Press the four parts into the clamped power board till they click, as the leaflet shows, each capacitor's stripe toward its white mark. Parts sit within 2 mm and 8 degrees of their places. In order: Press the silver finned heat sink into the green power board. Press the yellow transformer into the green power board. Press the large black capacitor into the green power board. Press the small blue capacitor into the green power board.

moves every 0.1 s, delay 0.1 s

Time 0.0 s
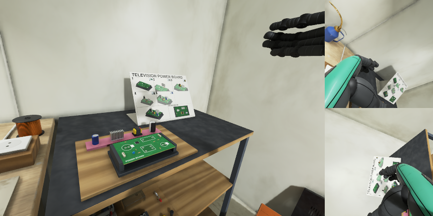C516 R545470309427482566560530574096t515488623i521606624m504606625r487607622l472604602e627523238 L388497280575488565564487424096t515512623i521394624m504394625r487393622l472396602e386578202 E487494

hold
R500497499 L500497499
R501491497e501490494 L501490497e501492499
R501482496501500500500e502480490 L501482496501500500500e503484498
R501474494e503471486 L501474495e505476497
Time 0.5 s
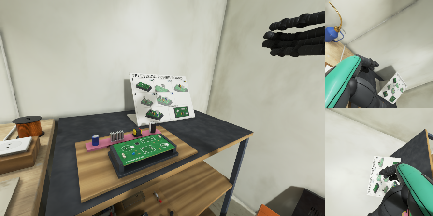C515 R545470309427482566560530574096t515488623i521606624m504606625r487607622l472604602e627524238 L388496281575488565564487424096t515512623i521394624m504394625r487393622l472396602e386579202 E487494

R501472496501500500500e502466485 L500472497501500500500e504472496
R501470498e501463484 L500470499e502468495
R501474500e501465486 L500473501e503471495
R500477500e501467487 L500477501e504474495
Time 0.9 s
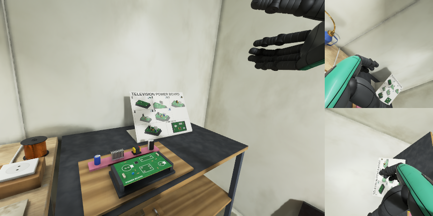C511 R543472315426481565559529575096t515488623i521606624m504606625r487607622l472604602e626525240 L386499286575487565564488424096t515512623i521394624m504394625r487393622l472396602e386583208 E487494

R500479500e501468488 L500479500e505476496
R500479500e501468488 L500478500e504476496
R500478501e501468489 L500478500e504475496
R500478501e500467488 L500478501e503475496
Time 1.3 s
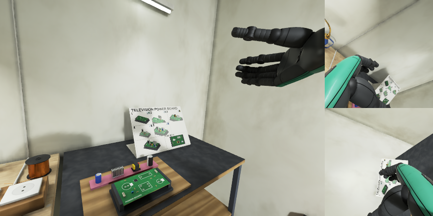C508 R541476322426481565559529576096t515488623i521606624m504606625r487607622l472604602e625526242 L385503293574487566565488425096t515512623i521394624m504394625r487393622l472396602e386585213 E487494

R500480501e500469489 L500480501e504477496
R500481501e500470490 L500481501e504477496
R500480502e500468490 L500480501e504476496
R500479502499500500500e499466489 L499479502499500500500e503475497
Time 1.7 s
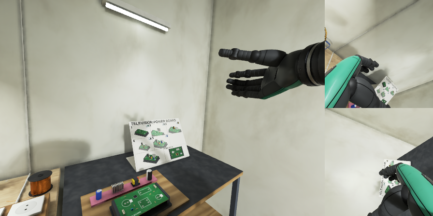C505 R540480329426481564559529576096t515488623i521606624m504606625r487607622l472604602e624525244 L383507299574487566565488425096t515512623i521394624m504394625r487393622l472396602e386588217 E487494

R500482502e499468490 L499482502e504477497
R500488502e500472492 L499487502e506482496
R499495503499500500500 L500495503e505490497
Le502497499
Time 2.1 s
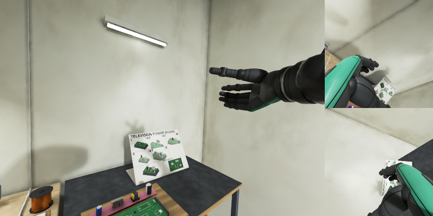C502 R538485335426481564558529576096t515488623i521606624m504606625r487607622l472604602e623524246 L382512305574488566565487425096t515512623i521394624m504394625r487393622l472396602e387590221 E487494

hold
hold
hold
R501498498
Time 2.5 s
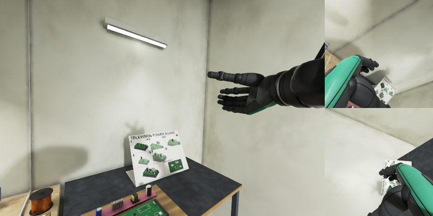C502 R538486336426482565558530575096t515488623i521606624m504606625r487607622l472604602e623522245 L382513305574488566565487425096t515512623i521394624m504394625r487393622l472396602e388590220 E487494

B501500502
B504498511
B510496526
B517493544
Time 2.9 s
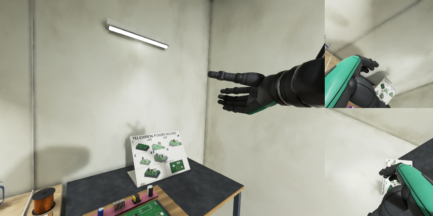C502 R538485336426482565558530576096t515488623i521606624m504606625r487607622l472604602e623523245 L382512305574488566565488425096t515512623i521394624m504394625r487393622l472396602e387590222 E487494

L500500503499500500500 B522492558
B526490568
B528490573
B529489574
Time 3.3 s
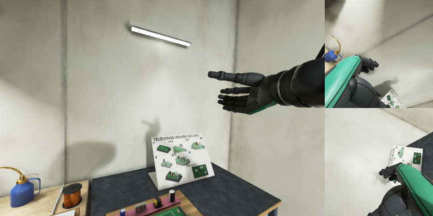C502 R538486336426482565558530575096t515488623i521606624m504606625r487607622l472604602e623522241 L382512306574488566565487425096t515512623i521394624m504394625r487393622l472396602e387589222 E487494

B527490570
B524491562
B519493549
B513495533
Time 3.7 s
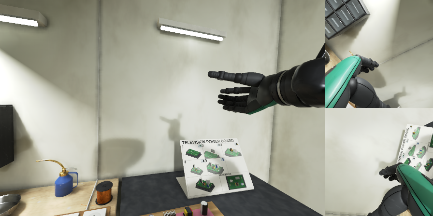C502 R538486336426482565558530575096t515488623i521606624m504606625r487607622l472604602e622522245 L382512305574488566565487425096t515512623i521394624m504394625r487393622l472396602e387589220 E487494

hold
hold
hold
hold
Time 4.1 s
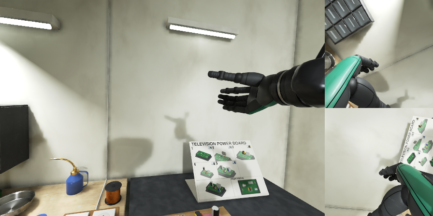C502 R538485336426482565558530575096t515488623i521606624m504606625r487607622l472604602e623522246 L382512305574488566565487425096t515512623i521394624m504394625r487393622l472396602e387589221 E487494

hold
hold
hold
hold
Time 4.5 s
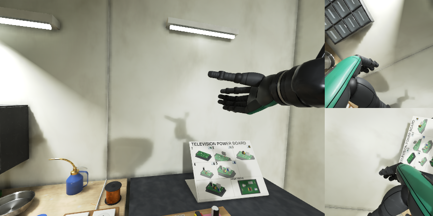C502 R538486336426482565558530575096t515488623i521606624m504606625r487607622l472604602e623522245 L382512305574488566565487425096t515512623i521394624m504394625r487393622l472396602e387589220 E487494

hold
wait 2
E496509
E483533
E466566
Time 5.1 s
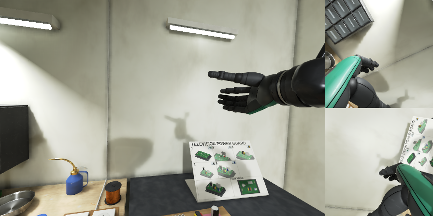C502 R538485336426482564558530576096t515488623i521606624m504606625r487607622l472604602e623522246 L381512305574488566565487425096t515512623i521394624m504394625r487393622l472396602e387589220 E487494

E451595
E445608
E450599
E465570
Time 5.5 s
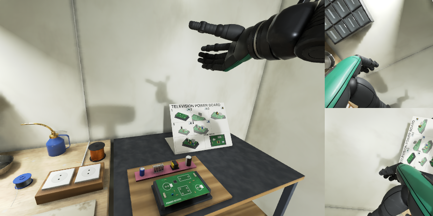C516 R523479339418482555548530582096t515488623i521606624m504606625r487607622l472604602e619516261 L372506289565488575574487434096t515512623i521394624m504394625r487393622l472396602e388583206 E480509

hold
hold
hold
hold
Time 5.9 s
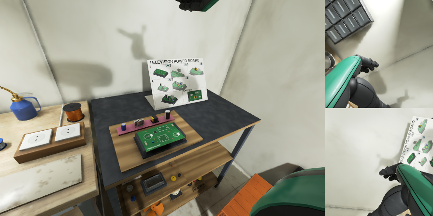C533 R506472343411482542536530588096t515488623i521606624m504606625r487607622l472604602e612509279 L363499271553488584583487446096t515512623i521394624m504394625r487393622l472396602e392576191 E471526

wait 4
Ri501500500m501500500r500484501l500495502
Ri502500500r500456492l502471507
Rm502500500r502437465l506442492
Ri502500500r503451448l507440464
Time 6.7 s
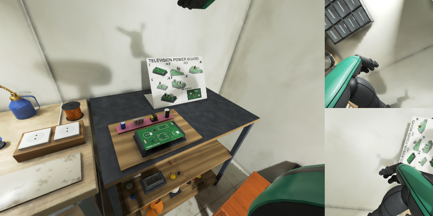C533 R506472343411482542535530589096t515488623i522605624m505606625r487589622l472596606e612509280 L363499271553488584583487446096t515512623i521394624m504394625r487393622l472396602e392576191 E471526

Rr503476456l505465455
Rr501496478l501491465
hold
Rr500501496l500500494
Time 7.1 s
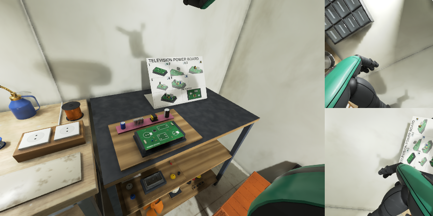C533 R506472343411482542535530589096t515488623i524605624m506606625r490539570l478539565e612509280 L363499271553488584583487446096t515512623i521394624m504394625r487393622l472396602e392576191 E471526

R500500500
R499502500498499501500
R497505500496497501500
R495508499494494502500
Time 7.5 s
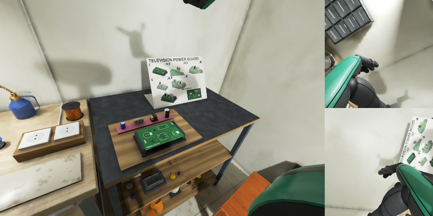C533 R505473343411482542535531588096t515488623i524605624m506606625r490540567l478539560e612509280 L363499271553488584583487446096t515512623i521394624m504394625r487393622l472396602e392576191 E471526

R493511498492492504500e502507502
R492514497490490505500e502508502
R490514496488489506500e502508503
R489514494485487508500e502511505
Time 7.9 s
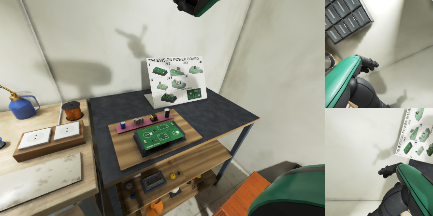C533 R503477342408482534524541588096t515488623i524605624m506606625r490540567l478539560e612512281 L363499271553488584583487446096t515512623i521394624m504394625r487393622l472396602e392576191 E471526

R487514492484485510500e502513505
R487511490483483513500e502515506
R487508488481482515500e502517507
R489503487480481518500e501517507
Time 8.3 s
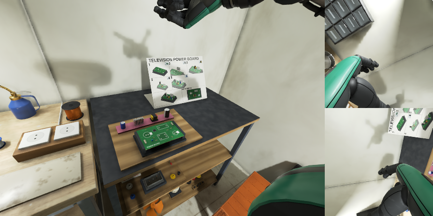C533 R498482339405475520500561579096t515488623i524605624m506606625r490540567l478539560e613516283 L363499271553488584583487446096t515512623i521394624m504394625r487393622l472396602e392576191 E471526

R490499488479481521500e500519508
R493493490478482524500e500519508
R496490494476483526500e499522510
R501485499475485528500e498522510
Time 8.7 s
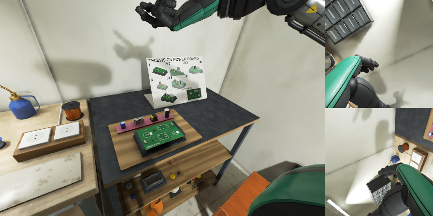C533 R494481334412452507463576554096t515488623i524605624m506606625r490540567l478539560e613523285 L363499271553488584583487446096t515512623i521394624m504394625r487393622l472396602e392576191 E471526

R506485506474487530500e496523512
R510484514472489531500e496524512
R512487523470491532500e494524512
R514495532467494531500e494524511
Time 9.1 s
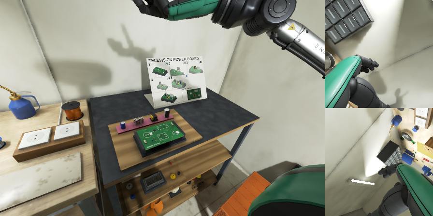C533 R496475335432427513431569522096t515488623i524605624m506606625r490540567l478539560e612531289 L363499271553488584583487446096t515512623i521394624m504394625r487393622l472396602e392576191 E471526

R514504539465497529500
R512515544462498526500
R509525547461500523500e490523511
R504538547459501519500e487522512
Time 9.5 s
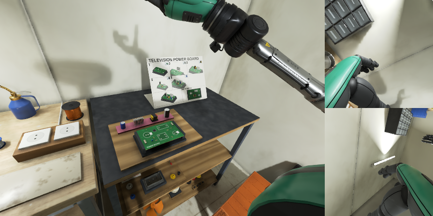C533 R503474352467420551406532488096t515488623i524605624m506606625r490540567l478539560e609540294 L363499271553488584583487446096t515512623i521394624m504394625r487393622l472396602e392576191 E471526

R497551543458500515500e487521511
R490560536457499511500e487519510
R484567527457498507500e486517510
R478571515458496503500e486517509
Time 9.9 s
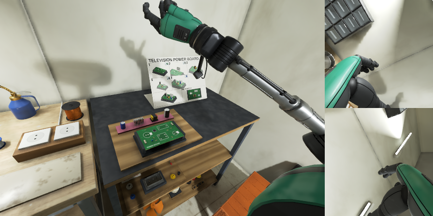C533 R503494371482455588402499479096t515488623i524605624m506606625r490540567l478539560e604549298 L363499271553488584583487446096t515512623i521394624m504394625r487393622l472396602e392576191 E471526

R474574504459495500500e486516509
R471572494461493498500e485514509
R471571486462492495500e485514509
R474569482464491492500e483514509
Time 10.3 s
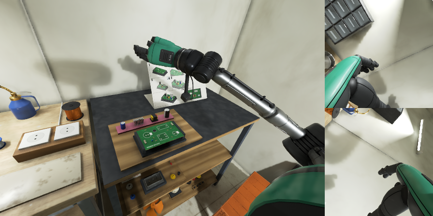C533 R493526375476509597404485477096t515488623i524605624m506606625r490540567l478539560e598556302 L363499271553488584583487446096t515512623i521394624m504394625r487393622l472396602e392576191 E471526

R479568483467491488500e480515509
R486563486470490485500e478516509
R492555489475490485500e478515508
R497546490479491485500e479514507
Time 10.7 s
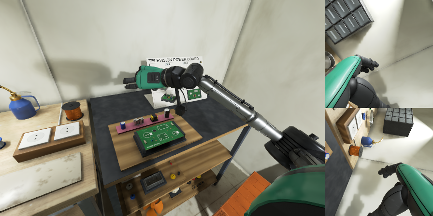C533 R484555368470554579405488472096t515488623i524605624m506606625r490540567l478539560e590562305 L363499271553488584583487446096t515512623i521394624m504394625r487393622l472396602e392576191 E471526

R499538491483491487500e481512506
R500530491486491489500e483510505
R500525491489491491500e486508504
R500519492491492493500e488506503
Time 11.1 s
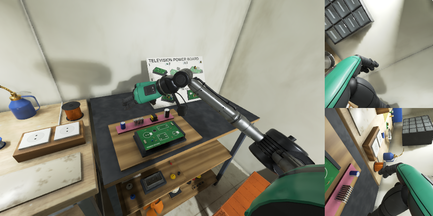C533 R483571364473575560407496463096t515488623i524605624m506606625r490540567l478539560e583567308 L363499271553488584583487446096t515512623i521394624m504394625r487393622l472396602e392576191 E471526

R500514493493494495500e490505502
R501509495495496496500e493504501
R500505496497497498500
hold
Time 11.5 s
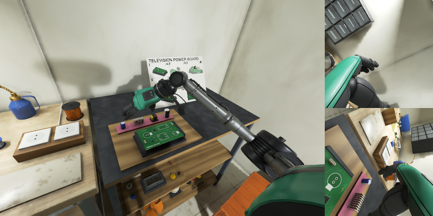C533 R483579360475584548411500453096t515488623i524605624m506606625r490540567l478539560e579569309 L363499271553488584583487446096t515512623i521394624m504394625r487393622l472396602e392576191 E471526

hold
hold
R500505504t500505501i500492501m500495500
R499511507
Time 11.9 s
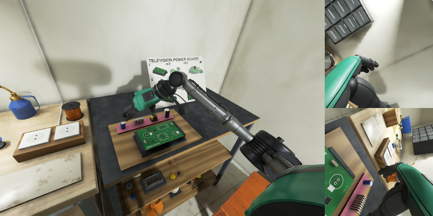C533 R483579360475585547412500452096t515488623i524605624m506606625r490540567l478539560e578569309 L363499271553488584583487446096t515512623i521394624m504394625r487393622l472396602e392576191 E471526

R498514509500501500500t500504501i500493501m500495500
R498514509t500507500i500495500m500495500
R498514509i500495500m500495500
R497515510m500495500
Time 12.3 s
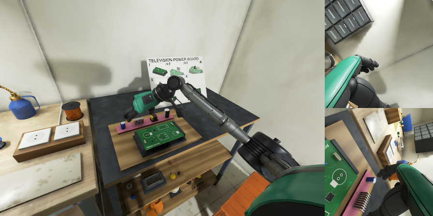C533 R482585363475585547412500453087t515496624i524595626m506599625r490540567l478539560e577571308 L363499271553488584583487446096t515512623i521394624m504394625r487393622l472396602e392576191 E471526

R496516511501500500500t500506500i500496500m500495500
R496517511t500507500i500495500m500495500
R497516510t500507500m500495500
R497514509t500506500i500496500m500495500
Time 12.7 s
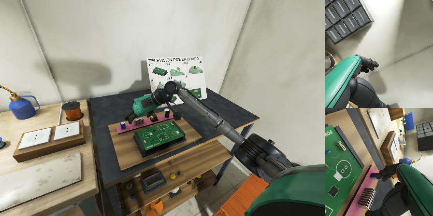C533 R481592368475585547412500453073t515503624i524589626m506593625r490540567l478539560e575573308 L363499271553488584583487446096t515512623i521394624m504394625r487393622l472396602e392576191 E471526

R497512507t500506500i500495500m500495500
R498511506t500506500m500495500
R498510506t500505500i500495500m500495500
R497510505t500505500i500495500m500495500
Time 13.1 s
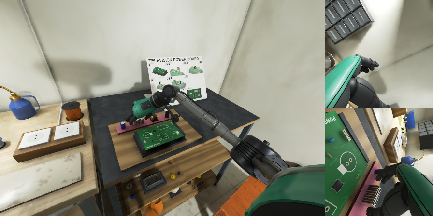C533 R480597371475585547412500453061t515510624i524584625m506587625r490540567l478539560e572574308 L363499271553488584583487446096t515512623i521394624m504394625r487393622l472396602e392576191 E471526

R498507504t500504500i500495500m500495500
R499505502500501500500t500504500i500495500m500495500
R499503502t500504500i500495500m500495500
R499503502t500504500i500495500m500495500
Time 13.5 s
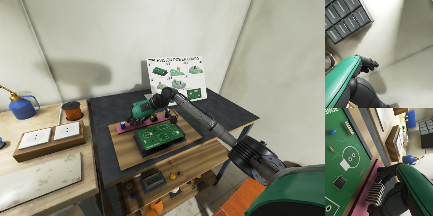C533 R479600372475585547411500454050t515515624i524578626m506581625r490540567l478539560e571575308 L363499271553488584583487446096t515512623i521394624m504394625r487393622l472396602e392576191 E471526

Ri500495500m500495500
Rt500498500i500499500m500495500
Rt500498500m500495500
Rt500504500i500497500m500499500r500500499
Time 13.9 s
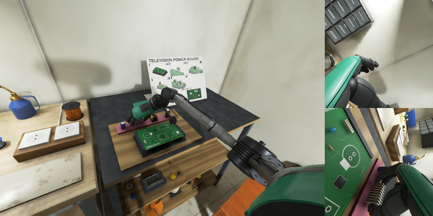C533 R479600373475585547411500454046t515515624i524576626m506576626r490540567l478539560e570575309 L363499271553488584583487446096t515512623i521394624m504394625r487393622l472396602e392576191 E471526

Rt501514499i499494499m500497499r500500497l501501498
R500500500t501521497i499491498m500495498
Rt501520496i499491498m500493498r500500497l501501497
R503494498t501520496i499489498m500491498r500500497
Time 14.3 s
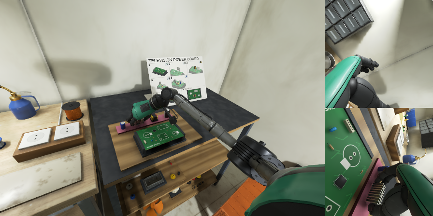C533 R479600373476585548411500454044t515517624i524575626m506576625r490540564l479539558e570575308 L363499271553488584583487446096t515512623i521394624m504394625r487393622l472396602e392576191 E471526

R510483496l500500498
R524474492i499488498r500500497l500500498
R539473487r500500497l500500498
R550476483
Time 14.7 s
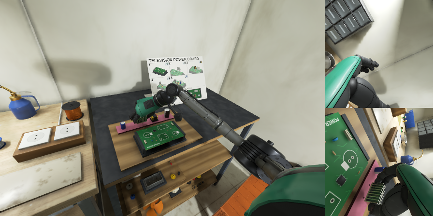C533 R485593370475584548411500454043t515517624i524575625m506575625r490540561l479540555e574574308 L363499271553488584583487446096t515512623i521394624m504394625r487393622l472396602e392576191 E471526

R554480482r500500497l500501498
R548486484499499500500
R537493488
R523498492i499489498r499501498l500501498
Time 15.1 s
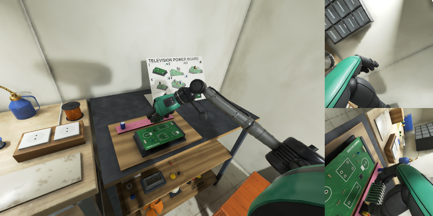C533 R504586364475584548412500453043t515517624i524575625m506575625r491540558l479541553e592567301 L363499271553488584583487446096t515512623i521394624m504394625r487393622l472396602e392576191 E471526

hold
R503500499
Rt502519496r500502499
hold
hold
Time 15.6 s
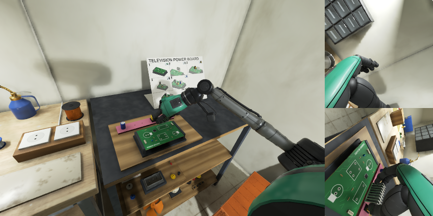C533 R508586362475585547412500453043t515517624i524575625m506575625r490542556l478542551e598565298 L363499271553488584583487446096t515512623i521394624m504394625r487393622l472396602e392576191 E471526

R500505500
R500511499501501501500
R500514499
R501513499
R500510500
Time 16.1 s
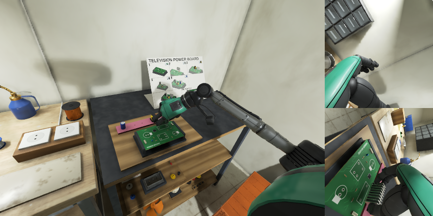C533 R508589362475584548411500454043t515517624i524575625m506575625r490543556l478542551e599566296 L363499271553488584583487446096t515512623i521394624m504394625r487393622l472396602e392576191 E471526

R500507500
R500504500
R500503500
hold
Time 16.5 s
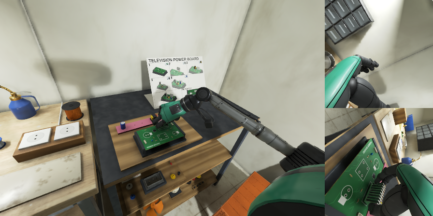C533 R508593362475584548411500454043t515517624i524575625m506575625r490543556l478542551e599567296 L363499271553488584583487446096t515512623i521394624m504394625r487393622l472396602e392576191 E471526

hold
hold
R500504500t503530492i498484496m500486495r500500501
R500509500t504540486i498478494m499481493e502499499
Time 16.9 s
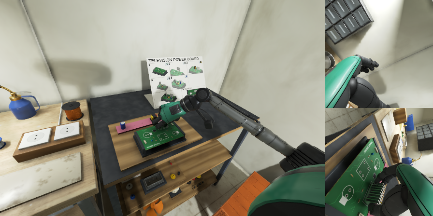C533 R508593362475584548411500454043t515517624i524575625m506575625r490543556l478542551e599567296 L363499271553488584583487446096t515512623i521394624m504394625r487393622l472396602e392576191 E471526

R500512499t504541486
R500515500m499481494
R500515501m500481494r500501499
R500513501i498479495
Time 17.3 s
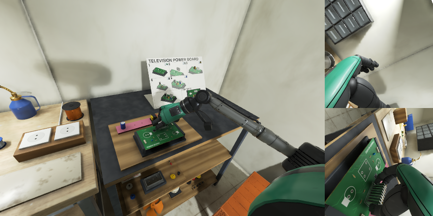C533 R508594363474583549411499454041t513517624i524573625m505574624r490543557l478542551e599566296 L363499271553488584583487446096t515512623i521394624m504394625r487393622l472396602e392576192 E471526

R500508501
R500503501
R500499501
R500496501
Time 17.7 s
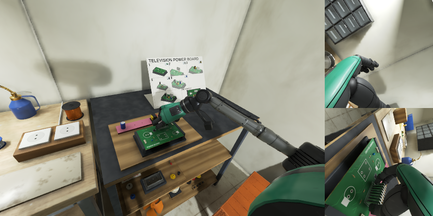C533 R508594362475584549411499454042t514518624i524574625m505575625r490543556l478542551e600566296 L363499271553488584583487446096t515512623i521394624m504394625r487393622l472396602e392576191 E471526

R500496501
hold
R500497500
Rt503541485i497477494m500480493
hold
R500498500t501522495i499488498m500490497
R500499500t500499500i501500500m499500500
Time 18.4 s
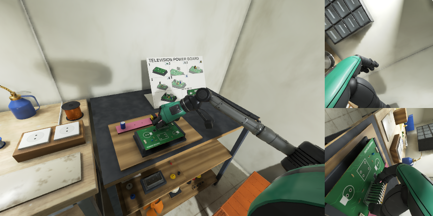C533 R508593362475584548411500454042t515518624i524574625m507575625r490543556l478542551e599566296 L363499271553488584583487446096t515512623i521394624m504394625r487393622l472396602e392576191 E471526

Ri500501500m499501500
Rt500499500i499502500m499501500
R499493501t500499500i499502500m500502500
R498483503t500498500i500502500m500502500
R492479515t499492500i500507500m500508500r500498503l500499503
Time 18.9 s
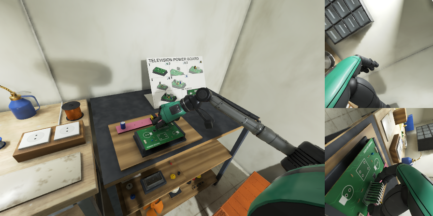C533 R508593362475584548411500454047t516515624i524577626m506577625r490544556l478542551e599566296 L363499271553488584583487446096t515512623i521394624m504394625r487393622l472396602e392576191 E471526

R483484532t499494500i500505500m500506500r500499503
R479496537500499499500t500497500m500503500r500498507l501498506
R483509529t500501500r500499504
R491514516t500502500l500500503
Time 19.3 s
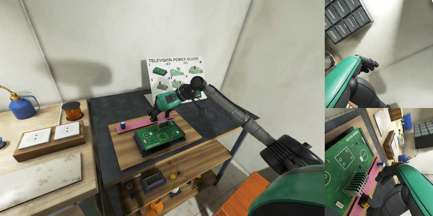C533 R503586373475584548411500453059t515509625i524582626m506584625r490542559l478540554e588568304 L363499271553488584583487446096t515512623i521394624m504394625r487393622l472396602e392576191 E471526

R497509506r500500502l500500502
Rl500500502
Rr500500502l501499502
Rr500500502
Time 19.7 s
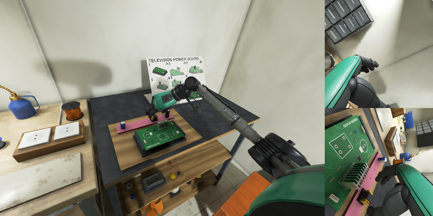C533 R501590377475584548412500453057t515511625i524582626m506583625r490541563l478540558e583569306 L363499271553488584583487446096t515512623i521394624m504394625r487393622l472396602e392576191 E471526

hold
Rr500499501
R500500500t500503500i499497500m500497500r500499501
R498506503t500505500i499495500m500495500
R496512507m500495500
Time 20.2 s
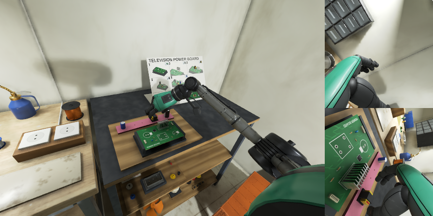C533 R501590377475584548412500453056t515511625i524582626m506582625r490540565l479539559e584569306 L363499271553488584583487446096t515512623i521394624m504394625r487393622l472396602e392576191 E471526

R495517509t500504500i500495500m500495500
R495518510t500504500i500494500m500495500
R495517509t500504500m500495500
R496514508t500504500i500494500m500495500
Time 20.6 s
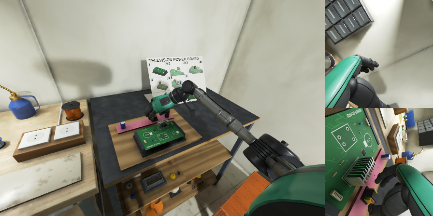C533 R499596380475584548412500453044t515516625i523576626m506576625r490540566l479539559e580571307 L363499271553488584583487446096t515512623i521394624m504394625r487393622l472396602e392576191 E471526

R497509505t500504500i500494500m500495500
R498505503500500500500t500504500i500494500m500495500
R499502501t500505500i500494500m500495500
Rt500505500i500494500m500495500
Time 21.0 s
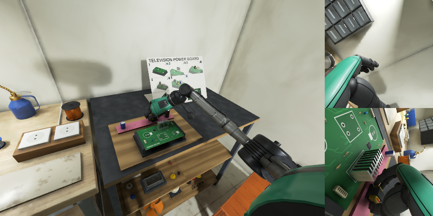C533 R497600382475584548412500453033t515521625i523568626m506570625r490540566l479539559e577572307 L363499271553488584583487446096t515512623i521394624m504394625r487393622l472396602e392576191 E471526

Rt500501500i500499500m500495500
Rt500504499i500496499m500498499
Rt501512497i499494498m500496498r500500498l500500499
Rt502519495i499490497m500493497r500500497l500500497
Rt502521495i499490497m500492497l501500497
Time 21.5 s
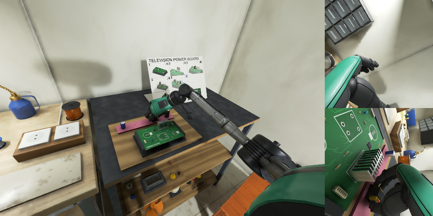C533 R497601383475584548412500453029t515522625i524566626m506566625r490540566l479539559e577573307 L363499271553488584583487446096t515512623i521394624m504394625r487393622l472396602e392576191 E471526

R501493499i499489497m500491497r500500497
R501482498r500500497l501501497
R502469493
R505461483r500500497
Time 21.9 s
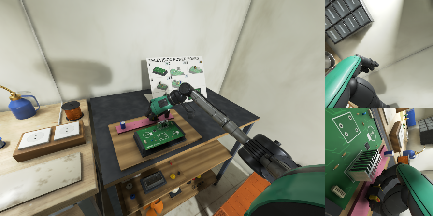C533 R498598382475584548412500453027t515524624i524565626m507566625r491540562l480539556e577572308 L363499271553488584583487446096t515512623i521394624m504394625r487393622l472396602e392576191 E471526

R509461471r499500497l500500498
R512467461
R514477455e538486483
R515485453r500501498l500501499
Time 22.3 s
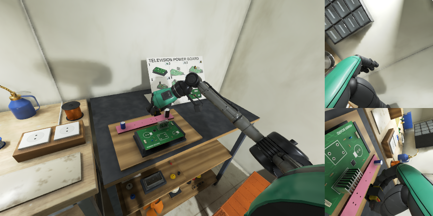C533 R501583372475584548412500453027t515524624i524565626m507566625r490540558l479540553e586568305 L363499271553488584583487446096t515512623i521394624m504394625r487393622l472396602e392576191 E471526

R516495452
R515506453
R511514462r500501499l500501499
R506518476
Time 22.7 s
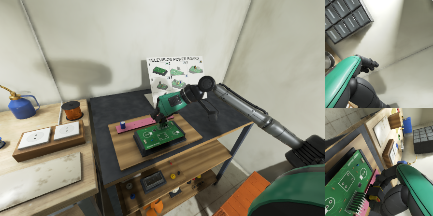C533 R507581354475584549412501453027t515524624i524565626m507566625r490541557l479541552e603560295 L363499271553488584583487446096t515512623i521394624m504394625r487393622l472396602e392576191 E471526

R503515490
R501508497499500500500r500502499
hold
hold
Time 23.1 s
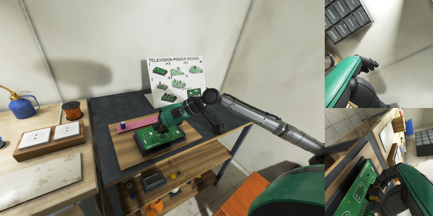C533 R508586347475584548412500453027t515524624i524565626m507566625r490541556l478542551e608556291 L363499271553488584583487446096t515512623i521394624m504394625r487393622l472396602e392576191 E471526

hold
R501506500
R500511500499501501500
R500514500
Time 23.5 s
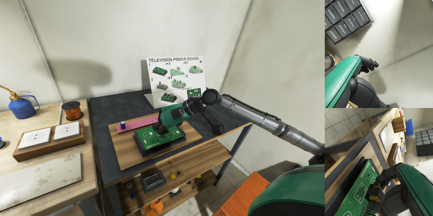C533 R508588347475584547412500453027t515524624i524565626m507566625r490543556l478542551e608556291 L363499271553488584583487446096t515512623i521394624m504394625r487393622l472396602e392576191 E471526

R500512500
R501509499
R500506499
R500504500
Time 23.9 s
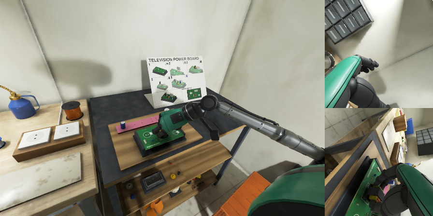C533 R508592347475585547411499454027t515524624i524565626m507566625r490543556l478542551e608558290 L363499271553488584583487446096t515512623i521394624m504394625r487393622l472396602e392576191 E471526

R500503500
hold
Rt503520495r499500500
hold
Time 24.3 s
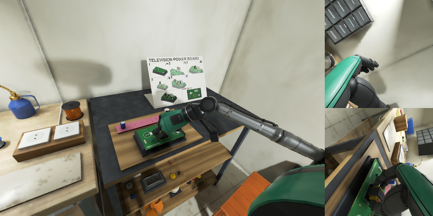C533 R508593347475585547411499454027t515524624i524565626m507566625r490543556l478542551e608559289 L363499271553488584583487446096t515512623i521394624m504394625r487393622l472396602e392576191 E471526

hold
hold
R500504500t503524493i498487496m499489496
R500508500t505536486i497481493m499483492r500500501
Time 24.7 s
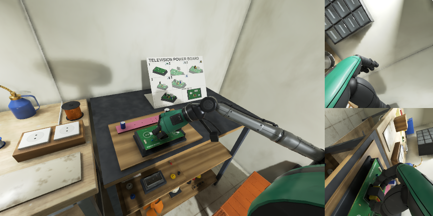C533 R508593347475584547411499454027t515524624i524565626m507566625r490543556l478542551e608559289 L363499271553488584583487446096t515512623i521394624m504394625r487393622l472396602e392576191 E471526

R501511499t506540483i497479492m499481491
R501514500t506541482i497478492m499481491
R501515500r500500499
R501513500t505541482
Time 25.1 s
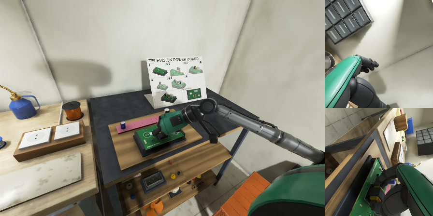C533 R508595348474584548411498454025t514524624i523564625m507565625r490543557l478542551e608560290 L363499271553488584583487446096t515512623i521394624m504394625r487393622l472396602e392576192 E471526

R501508500
R501503500
R501499500
R501496500
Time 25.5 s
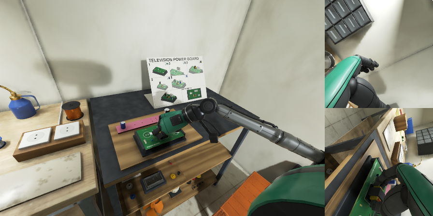C533 R508594347474584547411498454025t514525624i524565625m507565625r490543556l478542551e608559289 L363499271553488584583487446096t515512623i521394624m504394625r487393622l472396602e392576191 E471526

R500495499
R500496499
hold
hold
hold
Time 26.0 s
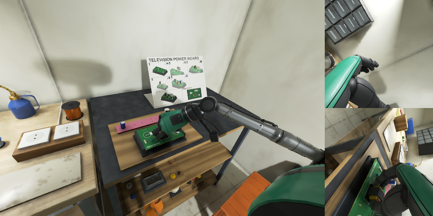C533 R508594347475585547411499454026t515525624i524565626m508565625r490543556l478542551e608559289 L363499271553488584583487446096t515512623i521394624m504394625r487393622l472396602e392576191 E471526

R501498499t501522494i498488497m498490496
R501499499t499500500i499500500m500499500
Rt500499500i500501500m500501500
R500496500500501500500t500499500i500501500m501501500
R500488501499503499500t500499499i500502499m500502499
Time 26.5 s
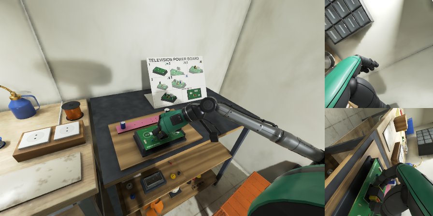C533 R508594347474584547411499454030t515522625i524567626m508567626r490543556l478542551e608559289 L363499271553488584583487446096t515512623i521394624m504394625r487393622l472396602e392576191 E471526

R500479504498507499500t500498499i500502499m500502499
R500476512496519498500t500494499i500509499m499508499r500500503l500500502
R500477520494532498500t500490500i500514499m499512500r500499504l500499503
R500482526492541499500t500493500i500511500r500498507l501498506
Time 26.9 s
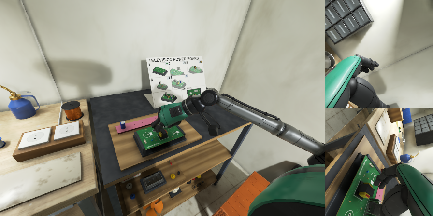C533 R508587349481586547406499465035t515520624i524570625m508570625r490543556l478542551e607556291 L363499271553488584583487446096t515512623i521394624m504394625r487393622l472396602e392576191 E471526

R500486528492543500500t500496501i500505501l501498505
R500491529492544501500t500500501i500500501r500500504l500500503
R500493529492544502500r500500502l500500502
R501495529492544503500t500501500r500500502l500500502
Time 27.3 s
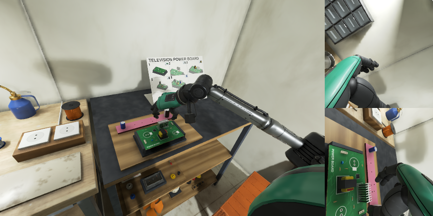C533 R510581361509592538404498529052t515513625i524580626m507580625r490541563l478540557e600559298 L363499271553488584583487446096t515512623i521394624m504394625r487393622l472396602e392576191 E471526

R501496529493544504500l501499502
R502498529494544505500r500500502
R502499529494544506500
R503501529495544507500
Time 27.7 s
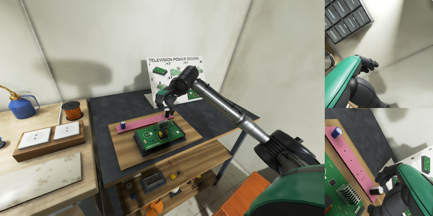C533 R511579371520596521432498573051t515514624i524580626m507580625r490541565l479539559e587566306 L363499271553488584583487446096t515512623i521394624m504394625r487393622l472396602e392576191 E471526

R503502529497543507500
R504504528498543507500
R504504528499543508500r500499500
R504507526500542508500
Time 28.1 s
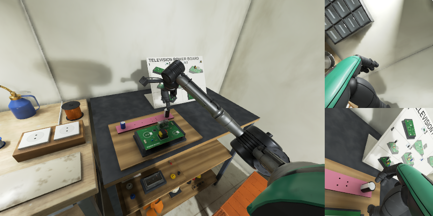C533 R512580383515599502493499600051t515514624i524580626m507580625r490541566l479539559e572568312 L363499271553488584583487446096t515512623i521394624m504394625r487393622l472396602e392576191 E471526

R504509524501539507500
R504512518501530505500
R503512512501520503500
R501509505501510501500
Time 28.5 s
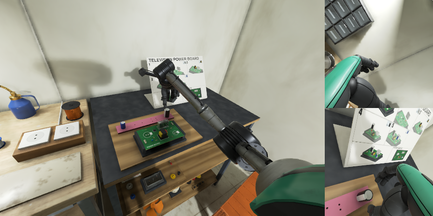C533 R513583391505600498537500593051t515514624i524580626m507580625r490540566l479539559e560568315 L363499271553488584583487446096t515512623i521394624m504394625r487393622l472396602e392576191 E471526

R500504501501504500500
hold
hold
hold
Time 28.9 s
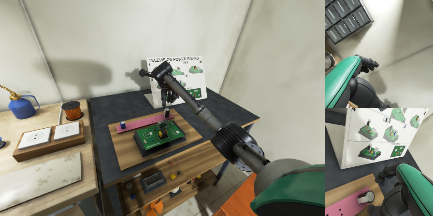C533 R514585393504600499545499589051t515514624i524580626m507580625r490540566l479539559e557569315 L363499271553488584583487446096t515512623i521394624m504394625r487393622l472396602e392576191 E471526

R501507500t500505500i500494499m500495500
R502514499
R502520499
R502521499t500504500i500496500m500496500
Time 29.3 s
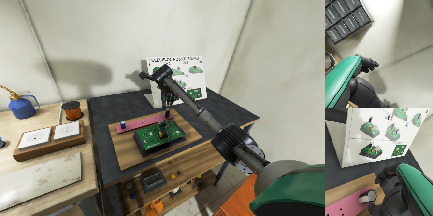C533 R514589392504600499545499589043t515518624i524575625m507576625r490540566l479539559e558570314 L363499271553488584583487446096t515512623i521394624m504394625r487393622l472396602e392576191 E471526

R501520499t500504500i500496500m500496500
R501517499t500504500m500496500
R500511499t500504500i500496500m500496500
R500507499t500504500i500496500m500496500
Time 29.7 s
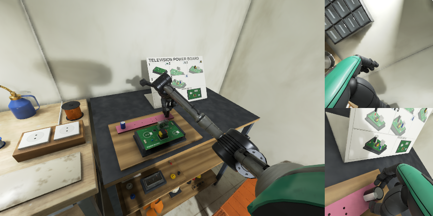C533 R514596392504600499545499589034t515522624i524571625m507572625r490540566l479539559e559573312 L363499271553488584583487446096t515512623i521394624m504394625r487393622l472396602e392576191 E471526

Rt500504500m500496501
Rt500505500i500496500m500496500
Rt500505500i500496500m500495500
Rt500500499m500495500
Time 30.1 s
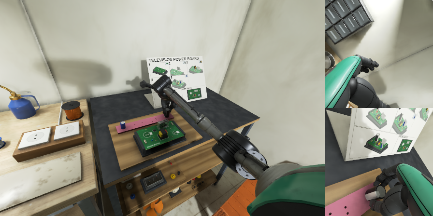C533 R514597392504600499545499589027t515525625i524567625m507568625r490540566l479539559e559574312 L363499271553488584583487446096t515512623i521394624m504394625r487393622l472396602e392576191 E471526

Rt500501500i499500500m499500500
Rt501509498i499498499m499498499r500500499
Rt501517496i499495499m499496498r500500497l500500498
R500493499500498499500t502521494i499491498m500492497l501500497
R499481498500495499500r500500497
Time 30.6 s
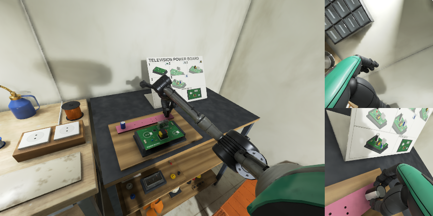C533 R514597392504600499545499589024t515528624i524567625m506566625r490540565l479539559e559574312 L363499271553488584583487446096t515512623i521394624m504394625r487393622l472396602e392576191 E471526

R497471494500486500500t501518495i499489497m500490496r500500497l501501497e512491503
R493469487500473501500r500500497e523492499
R491474481500462500500r500500497l500500498e531495495
R490481478500458500500i498490497r500500497l500500498
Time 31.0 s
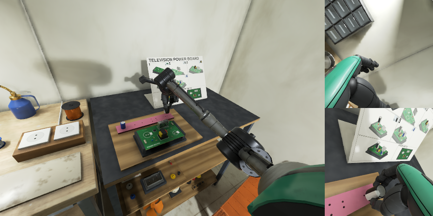C533 R513590390505600500533499594022t515529624i524566625m506565625r490540562l479539556e564571312 L363499271553488584583487446096t515512623i521394624m504394625r487393622l472396602e392576191 E471526

R490486478499457500500
R490489479499457500500r500501497l500501498
R490491479500456500500
R490493479500456501500
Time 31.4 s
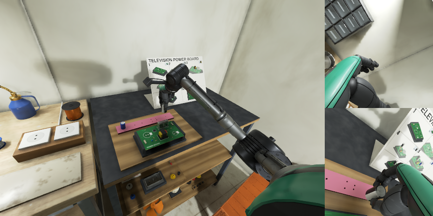C533 R509582381506600503470499595022t515528624i524566625m506565625r490540558l479540553e575570310 L363499271553488584583487446096t515512623i521394624m504394625r487393622l472396602e392576191 E471526

R490493479499456501500m500491497r500501499l500501499
R490494479499457501500
R489496479499457501500
R489497479499456500500r499501499l500501499
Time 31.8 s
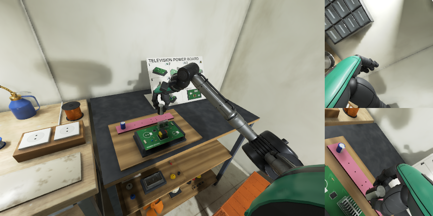C533 R504580373504600506421499562022t515528624i524566625m506565625r490541557l478541552e580569308 L363499271553488584583487446096t515512623i521394624m504394625r487393622l472396602e392576191 E471526

R490497479499456500500
R490498479499456500500
R489499479499456501500
R489500479499456501500
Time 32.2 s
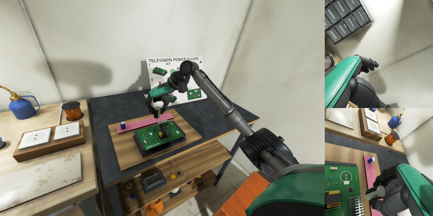C533 R500579365501600507400500507022t515528624i524566625m506565625r490542556l478542551e576568310 L363499271553488584583487446096t515512623i521394624m504394625r487393622l472396602e392576191 E471526

R490501479499457500500
R489503479500457500500e476490511
R489504480500457500500e482481513
R490505480499458499500e486474514
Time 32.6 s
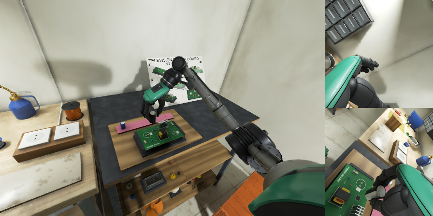C533 R496579356497600506414500449022t515528624i524566625m506565625r490542556l478542551e567566314 L363499271553488584583487446096t515512623i521394624m504394625r487393622l472396602e392576191 E471526

R493507483499464499500e489476511
R494509488499474500500e491483507
R496508493500485500500e495491503
R499505496500493500500
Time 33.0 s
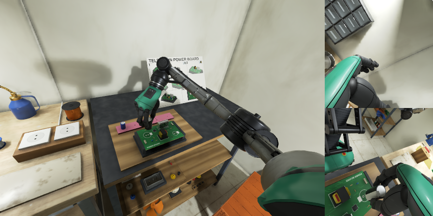C533 R492582350496600504449501414022t515528624i524566625m506565625r490542556l478542551e563557319 L363499271553488584583487446096t515512623i521394624m504394625r487393622l472396602e392576191 E471526

hold
hold
hold
R499506501498501500500
R499512502497502500500
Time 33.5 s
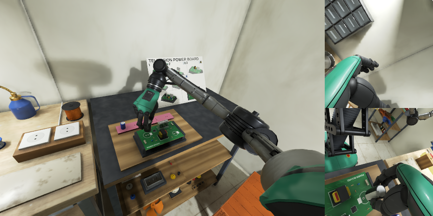C533 R492584349495600503455501411022t515528624i524566625m506565625r490542556l478542551e562557319 L363499271553488584583487446096t515512623i521394624m504394625r487393622l472396602e392576191 E471526

R499515502
R500512501499501500500
R500509500
R500506500
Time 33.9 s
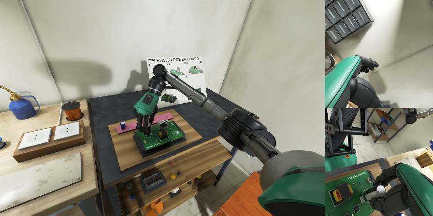C533 R492588349495600501453498412022t515528624i524566625m506565625r490542556l478542551e561559318 L363499271553488584583487446096t515512623i521394624m504394625r487393622l472396602e392576191 E471526

R500504500
R500503500
R500503500
R500502500
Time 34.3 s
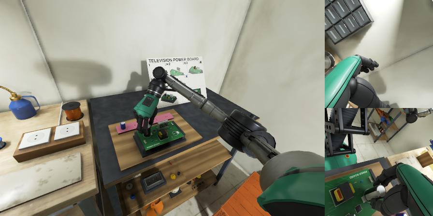C533 R492590349495600500453498412022t514528624i524566625m506565625r490542556l478542551e561559318 L363499271553488584583487446096t515512623i521394624m504394625r487393622l472396602e392576191 E471526

hold
hold
R500507500t504527490i498486495m499487494r500501500
R500512500t505534486i497482494m499483492
R501515500t505535485
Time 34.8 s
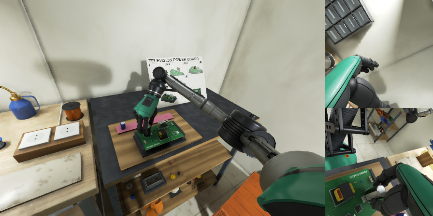C533 R491591349495600501453498412022t514528624i524565625m506565625r490542556l478542551e561560318 L363499271553488584583487446096t515512623i521394624m504394625r487393622l472396602e392576191 E471526

R501516500i497482494
R500514500t505536484
hold
R500509500
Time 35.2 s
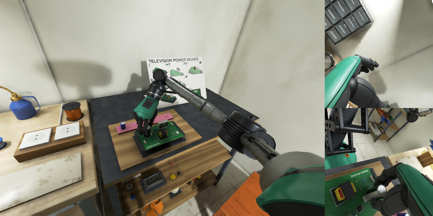C533 R491592350494600501453498412021t514529624i523565625m506564624r490543556l478542551e561560319 L363499271553488584583487446096t515512623i521394624m504394625r487393622l472396602e392576192 E471526

R500503500
R500499501
R500496500
R500496500
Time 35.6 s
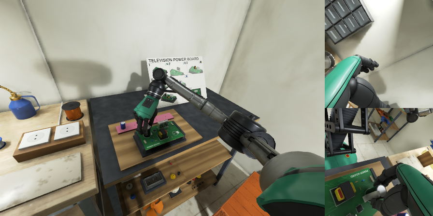C533 R492592349495600500453498412021t514529624i523565625m506565625r490543556l478542551e561560318 L363499271553488584583487446096t515512623i521394624m504394625r487393622l472396602e392576191 E471526

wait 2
R500498500t502519494i499490497m500491496
R500499500t500499500i500499500m500499500
Ri500501500m500501500
R500496500t500499500i500502500m500501500
R499488500t500499500i499502500m500502500
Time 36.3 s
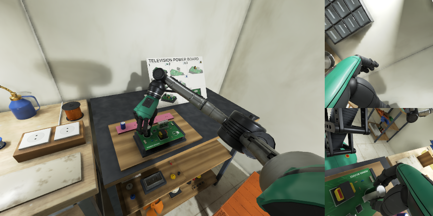C533 R491591349495600500453498412025t514527624i524567626m506566625r490543556l478542551e561560318 L363499271553488584583487446096t515512623i521394624m504394625r487393622l472396602e392576191 E471526

R496479501501503502500t500498500i499502500m500502500
R484477504505514507500t500491500i500508500m500508500r500500503l500498503e509495500
R472481507509525512500t501490500r500499504l500499503e517500497
R463493508513532514500t501493500i501505500r500498507l501498506
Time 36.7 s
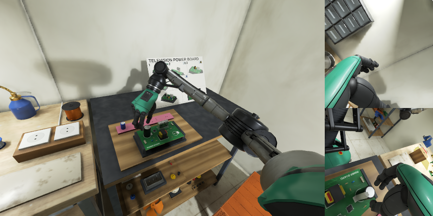C533 R487584351490599506443499418035t514522624i523572626m506572625r490542557l478541552e562558318 L363499271553488584583487446096t515512623i521394624m504394625r487393622l472396602e392576191 E471526

R460504509515534513500t500498500l501500504
R460513510516533511500t500501500r500501504l500500503
R462516509516531510500r500500502l500500502
R470516507514524507500r500500502
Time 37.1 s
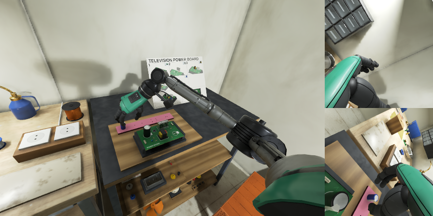C533 R473585355483594528416500446043t515518624i524576626m506575625r490541563l478540557e568562316 L363499271553488584583487446096t515512623i521394624m504394625r487393622l472396602e392576191 E471526

R479513505510516505500r500499502
R489507503l501500501
R496504501
R500501500501500501500l500499501
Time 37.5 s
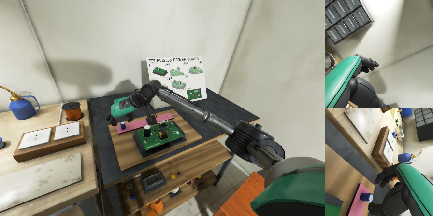C533 R464589358485588545405500469042t515518624i524576626m506575625r490541566l479540558e568566315 L363499271553488584583487446096t515512623i521394624m504394625r487393622l472396602e392576191 E471526

Rl500499501
hold
hold
R499506504t500505500i500494500m500495500
R498512507
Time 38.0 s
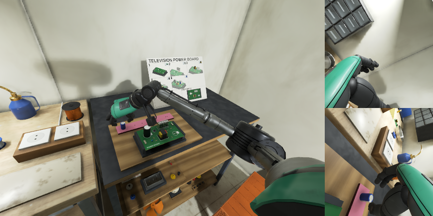C533 R464589358484588545405499469042t515518624i524576626m506575625r490540566l478539559e568566314 L363499271553488584583487446096t515512623i521394624m504394625r487393622l472396602e392576191 E471526

R497518509t500505500i500494500m500495500
R496519510t500504500i500494500m501495500
R497517509t500504500i500494500m501495500
R498514507t500504500i500494500m500495500
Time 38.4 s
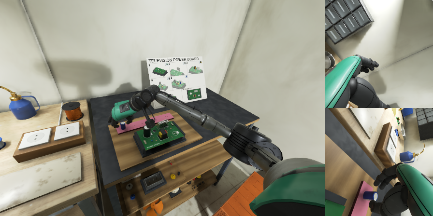C533 R463595361484588545405499468030t515524624i524569626m506569625r490540566l478539559e566568314 L363499271553488584583487446096t515512623i521394624m504394625r487393622l472396602e392576191 E471526

R499509505t500504500i500494500m500495500
R499506503t500504500i500494500m500495500
Rt500505500i500494500m500495500
Rt499500500i500498500m500494500
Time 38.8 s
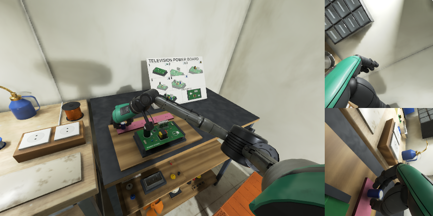C533 R462600364484588545405499468019t515528624i524561626m506563626r490540566l478539559e565569314 L363499271553488584583487446096t515512623i521394624m504394625r487393622l472396602e392576191 E471526

Rm500494500
Rt501505499i499496499m500498499
Rt501512497i499493498m500498498r500500498l501500499
Rt502514497i499493498m499497498r500500497l501500497
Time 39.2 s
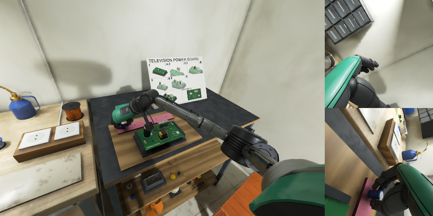C533 R462600364484588545405499468017t515527625i524559626m507559626r490540566l478539559e565569314 L363499271553488584583487446096t515512623i521394624m504394625r487393622l472396602e392576191 E471526

Rm499496498
R503493500i499493498m499495498r500500497
R508481499r500500497l501501497
R521470497i498492497
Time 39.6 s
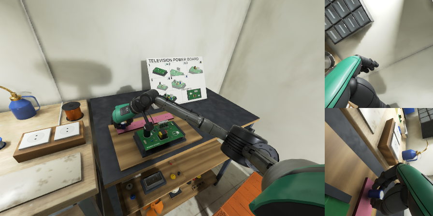C533 R462600364484588545405499468015t515529625i524559626m506560626r490540563l479539557e565569314 L363499271553488584583487446096t515512623i521394624m504394625r487393622l472396602e392576191 E471526

R536467494t501513496i498491497m500494497r500500497
R549470491t501514496r500501497l500500498
R554473490t501516496i498491497m500493497l500500498e548479488
R556477490t502516495r500501497l500500498
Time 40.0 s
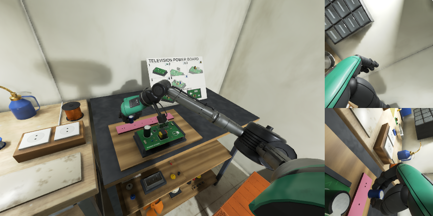C533 R475588362484587546405499469015t515529624i524559626m506560625r490541559l479540554e576564312 L363499271553488584583487446096t515512623i521394624m504394625r487393622l472396602e392576191 E471526

R556480491l500501498
R558485490r500501498
R559489490
R559497490
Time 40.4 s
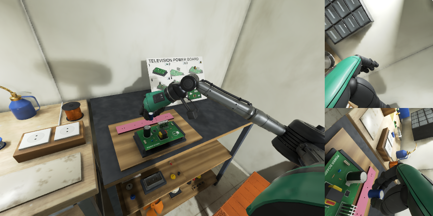C533 R497580358484587546405499469015t515530624i524559626m506560625r490541557l479541551e597554304 L363500271553488584583487446096t515512623i521394624m504394625r487393622l472396602e392576191 E471526

R556506490i498490497r499501499l500501500
R546514492
R529520495
R513519498
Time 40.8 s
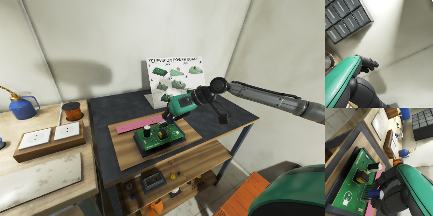C533 R517580354484587546405500468015t515530624i524559626m506560625r490542556l478541551e612533289 L363499271553488584583487446096t515512623i521394624m504394625r487393622l472396602e392576191 E471526

hold
R501503501
hold
hold
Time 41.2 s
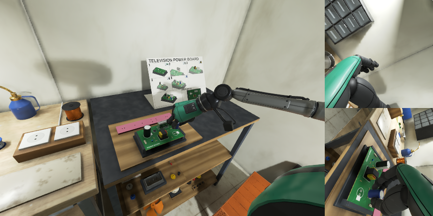C533 R522586353484588545405499468015t515530624i524559626m506560625r490543556l478542551e613530287 L363500271553488584583487446096t515512623i521394624m504394625r487393622l472396602e392576191 E471526

hold
hold
R500505500496500500500
R500511500493501500500
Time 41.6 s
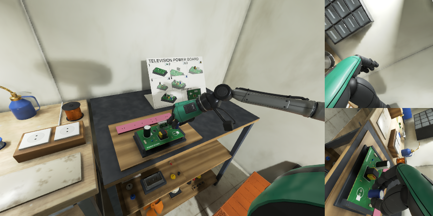C533 R522586354484588545405500468015t515530624i524559626m506560625r490543556l478542551e613530287 L363499271553488584583487446096t515512623i521394624m504394625r487393622l472396602e392576191 E471526

R500514500493501500500
R500512500
R500509499
R501506499
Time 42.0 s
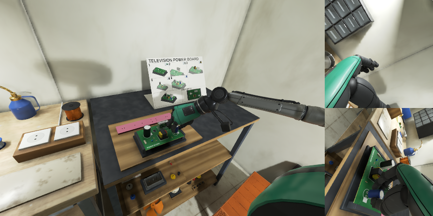C533 R522591353485591539405497469015t515530624i524559626m506560625r490543556l478542551e612534289 L363499271553488584583487446096t515512623i521394624m504394625r487393622l472396602e392576191 E471526

R501504500500500500500
R500503500
hold
R500502500
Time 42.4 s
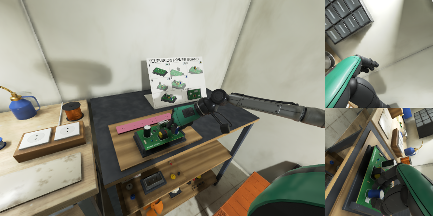C533 R522593353485591539405497469014t514530624i524559626m506560625r490543556l478542551e612535290 L363499271553488584583487446096t515512623i521394624m504394625r487393622l472396602e392576191 E471526

hold
hold
R500507500t503525491i497485494m500489495r500500501
R500512500t505537483i496479490m499483491
R501515500t506539481i496478489m499482490
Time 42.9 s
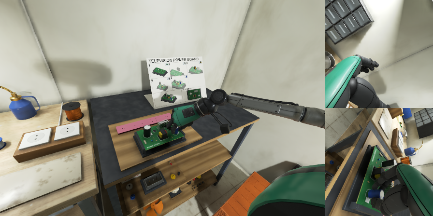C533 R522593353485591539405497469014t514530624i524558626m506560625r490543556l478542551e612535290 L363500271553488584583487446096t515512623i521394624m504394625r487393622l472396602e392576191 E471526

R501516500t507539481m499481490r500501500
R500514501i495480491r500501499
R500512502t508539481
R500506503
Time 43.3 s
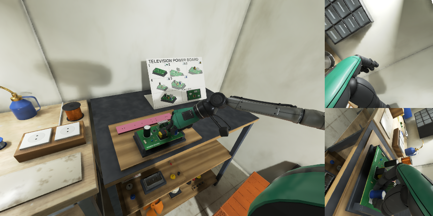C533 R522595354484591540405497469013t510530624i519557625m505559625r490543556l478542551e612535291 L363499271553488584583487446096t515512623i521394624m504394625r487393622l472396602e392576192 E471526

R500501504
R500497504
R500494503
R500494503
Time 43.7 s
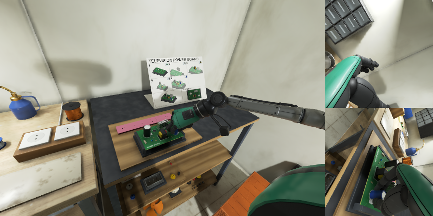C533 R522595353485591538405497469014t511530624i517558625m505560625r490543556l478542551e612535290 L363499271553488584583487446096t515512623i521394624m504394625r487393622l472396602e392576191 E471526

hold
hold
R499496502t505531488i503481493m500486493
R499497502t501511497i501494498m500495498
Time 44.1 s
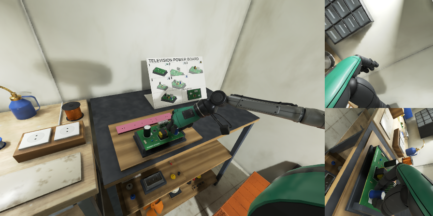C533 R522594353485591538405497469014t512530624i517558625m505559625r490543556l478542551e612535290 L363499271553488584583487446096t515512623i521394624m504394625r487393622l472396602e392576191 E471526

Rt500499500i499501500m500501500
R500495501t499499500i496502500
R500486501t499498500i498502500m500502500
R502474501t499498499i499502499m500502499
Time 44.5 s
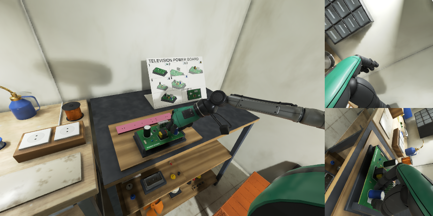C533 R522594353485591538405497469017t512528624i519560626m505561626r490543556l478542551e612535290 L363499271553488584583487446096t515512623i521394624m504394625r487393622l472396602e392576191 E471526

R507458501t501496499i500506499m500505499r500499502l500499501
R514446501t502492500i502512499m500511500r500500504l500500503
R522442502t503488500i502516500m501515500r500499504l500499504e506481486
R527448503t502485501i502517500m501517500r500497504l501497504
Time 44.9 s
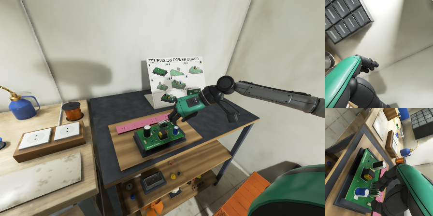C533 R524579354485591539405497469028t512524624i518566625m505567625r490542558l478541552e613529287 L363499271553488584583487446096t515512623i521394624m504394625r487393622l472396602e392576191 E471526

R526461503t501484500i504517500m501517500r500497504l501498505
R520474503m500512500r500499504
R511488501t501494500r500500504
R505496501r500500502l500500502
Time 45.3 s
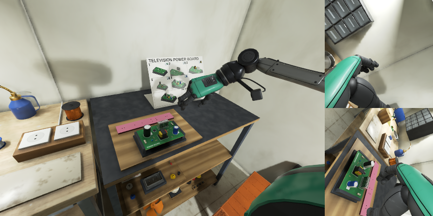C533 R533562354485591539405497469062t514508624i521585625m506585625r490540562l479539557e615524282 L363499271553488584583487446096t515512623i521394624m504394625r487393622l472396602e392576191 E471526

R501500500r500500502
hold
hold
hold
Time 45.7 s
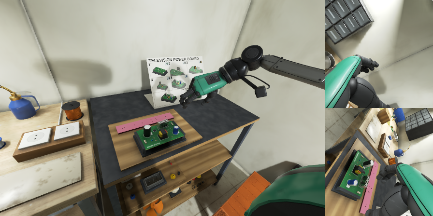C533 R535560355485591539405497469070t515504624i523589625m506589625r490540566l478539560e615523281 L363499271553488584583487446096t515512623i521394624m504394625r487393622l472396602e392576191 E471526

hold
hold
hold
hold
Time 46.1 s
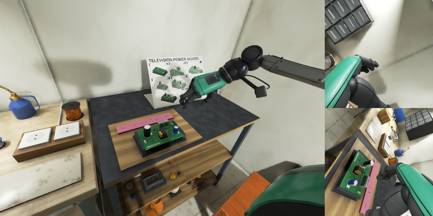C533 R535561355485591539405497469070t515504624i523589625m506589625r490540566l478539560e615523281 L363499271553488584583487446096t515512623i521394624m504394625r487393622l472396602e392576191 E471526

hold
hold
hold
hold
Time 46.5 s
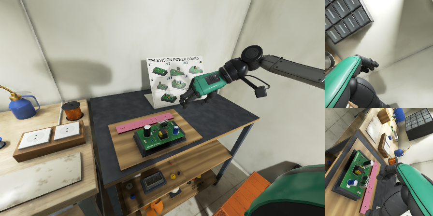C533 R535561355485591539405497469070t515504624i523589625m506589625r490540566l478539560e615523281 L363499271553488584583487446096t515512623i521394624m504394625r487393622l472396602e392576191 E471526

done
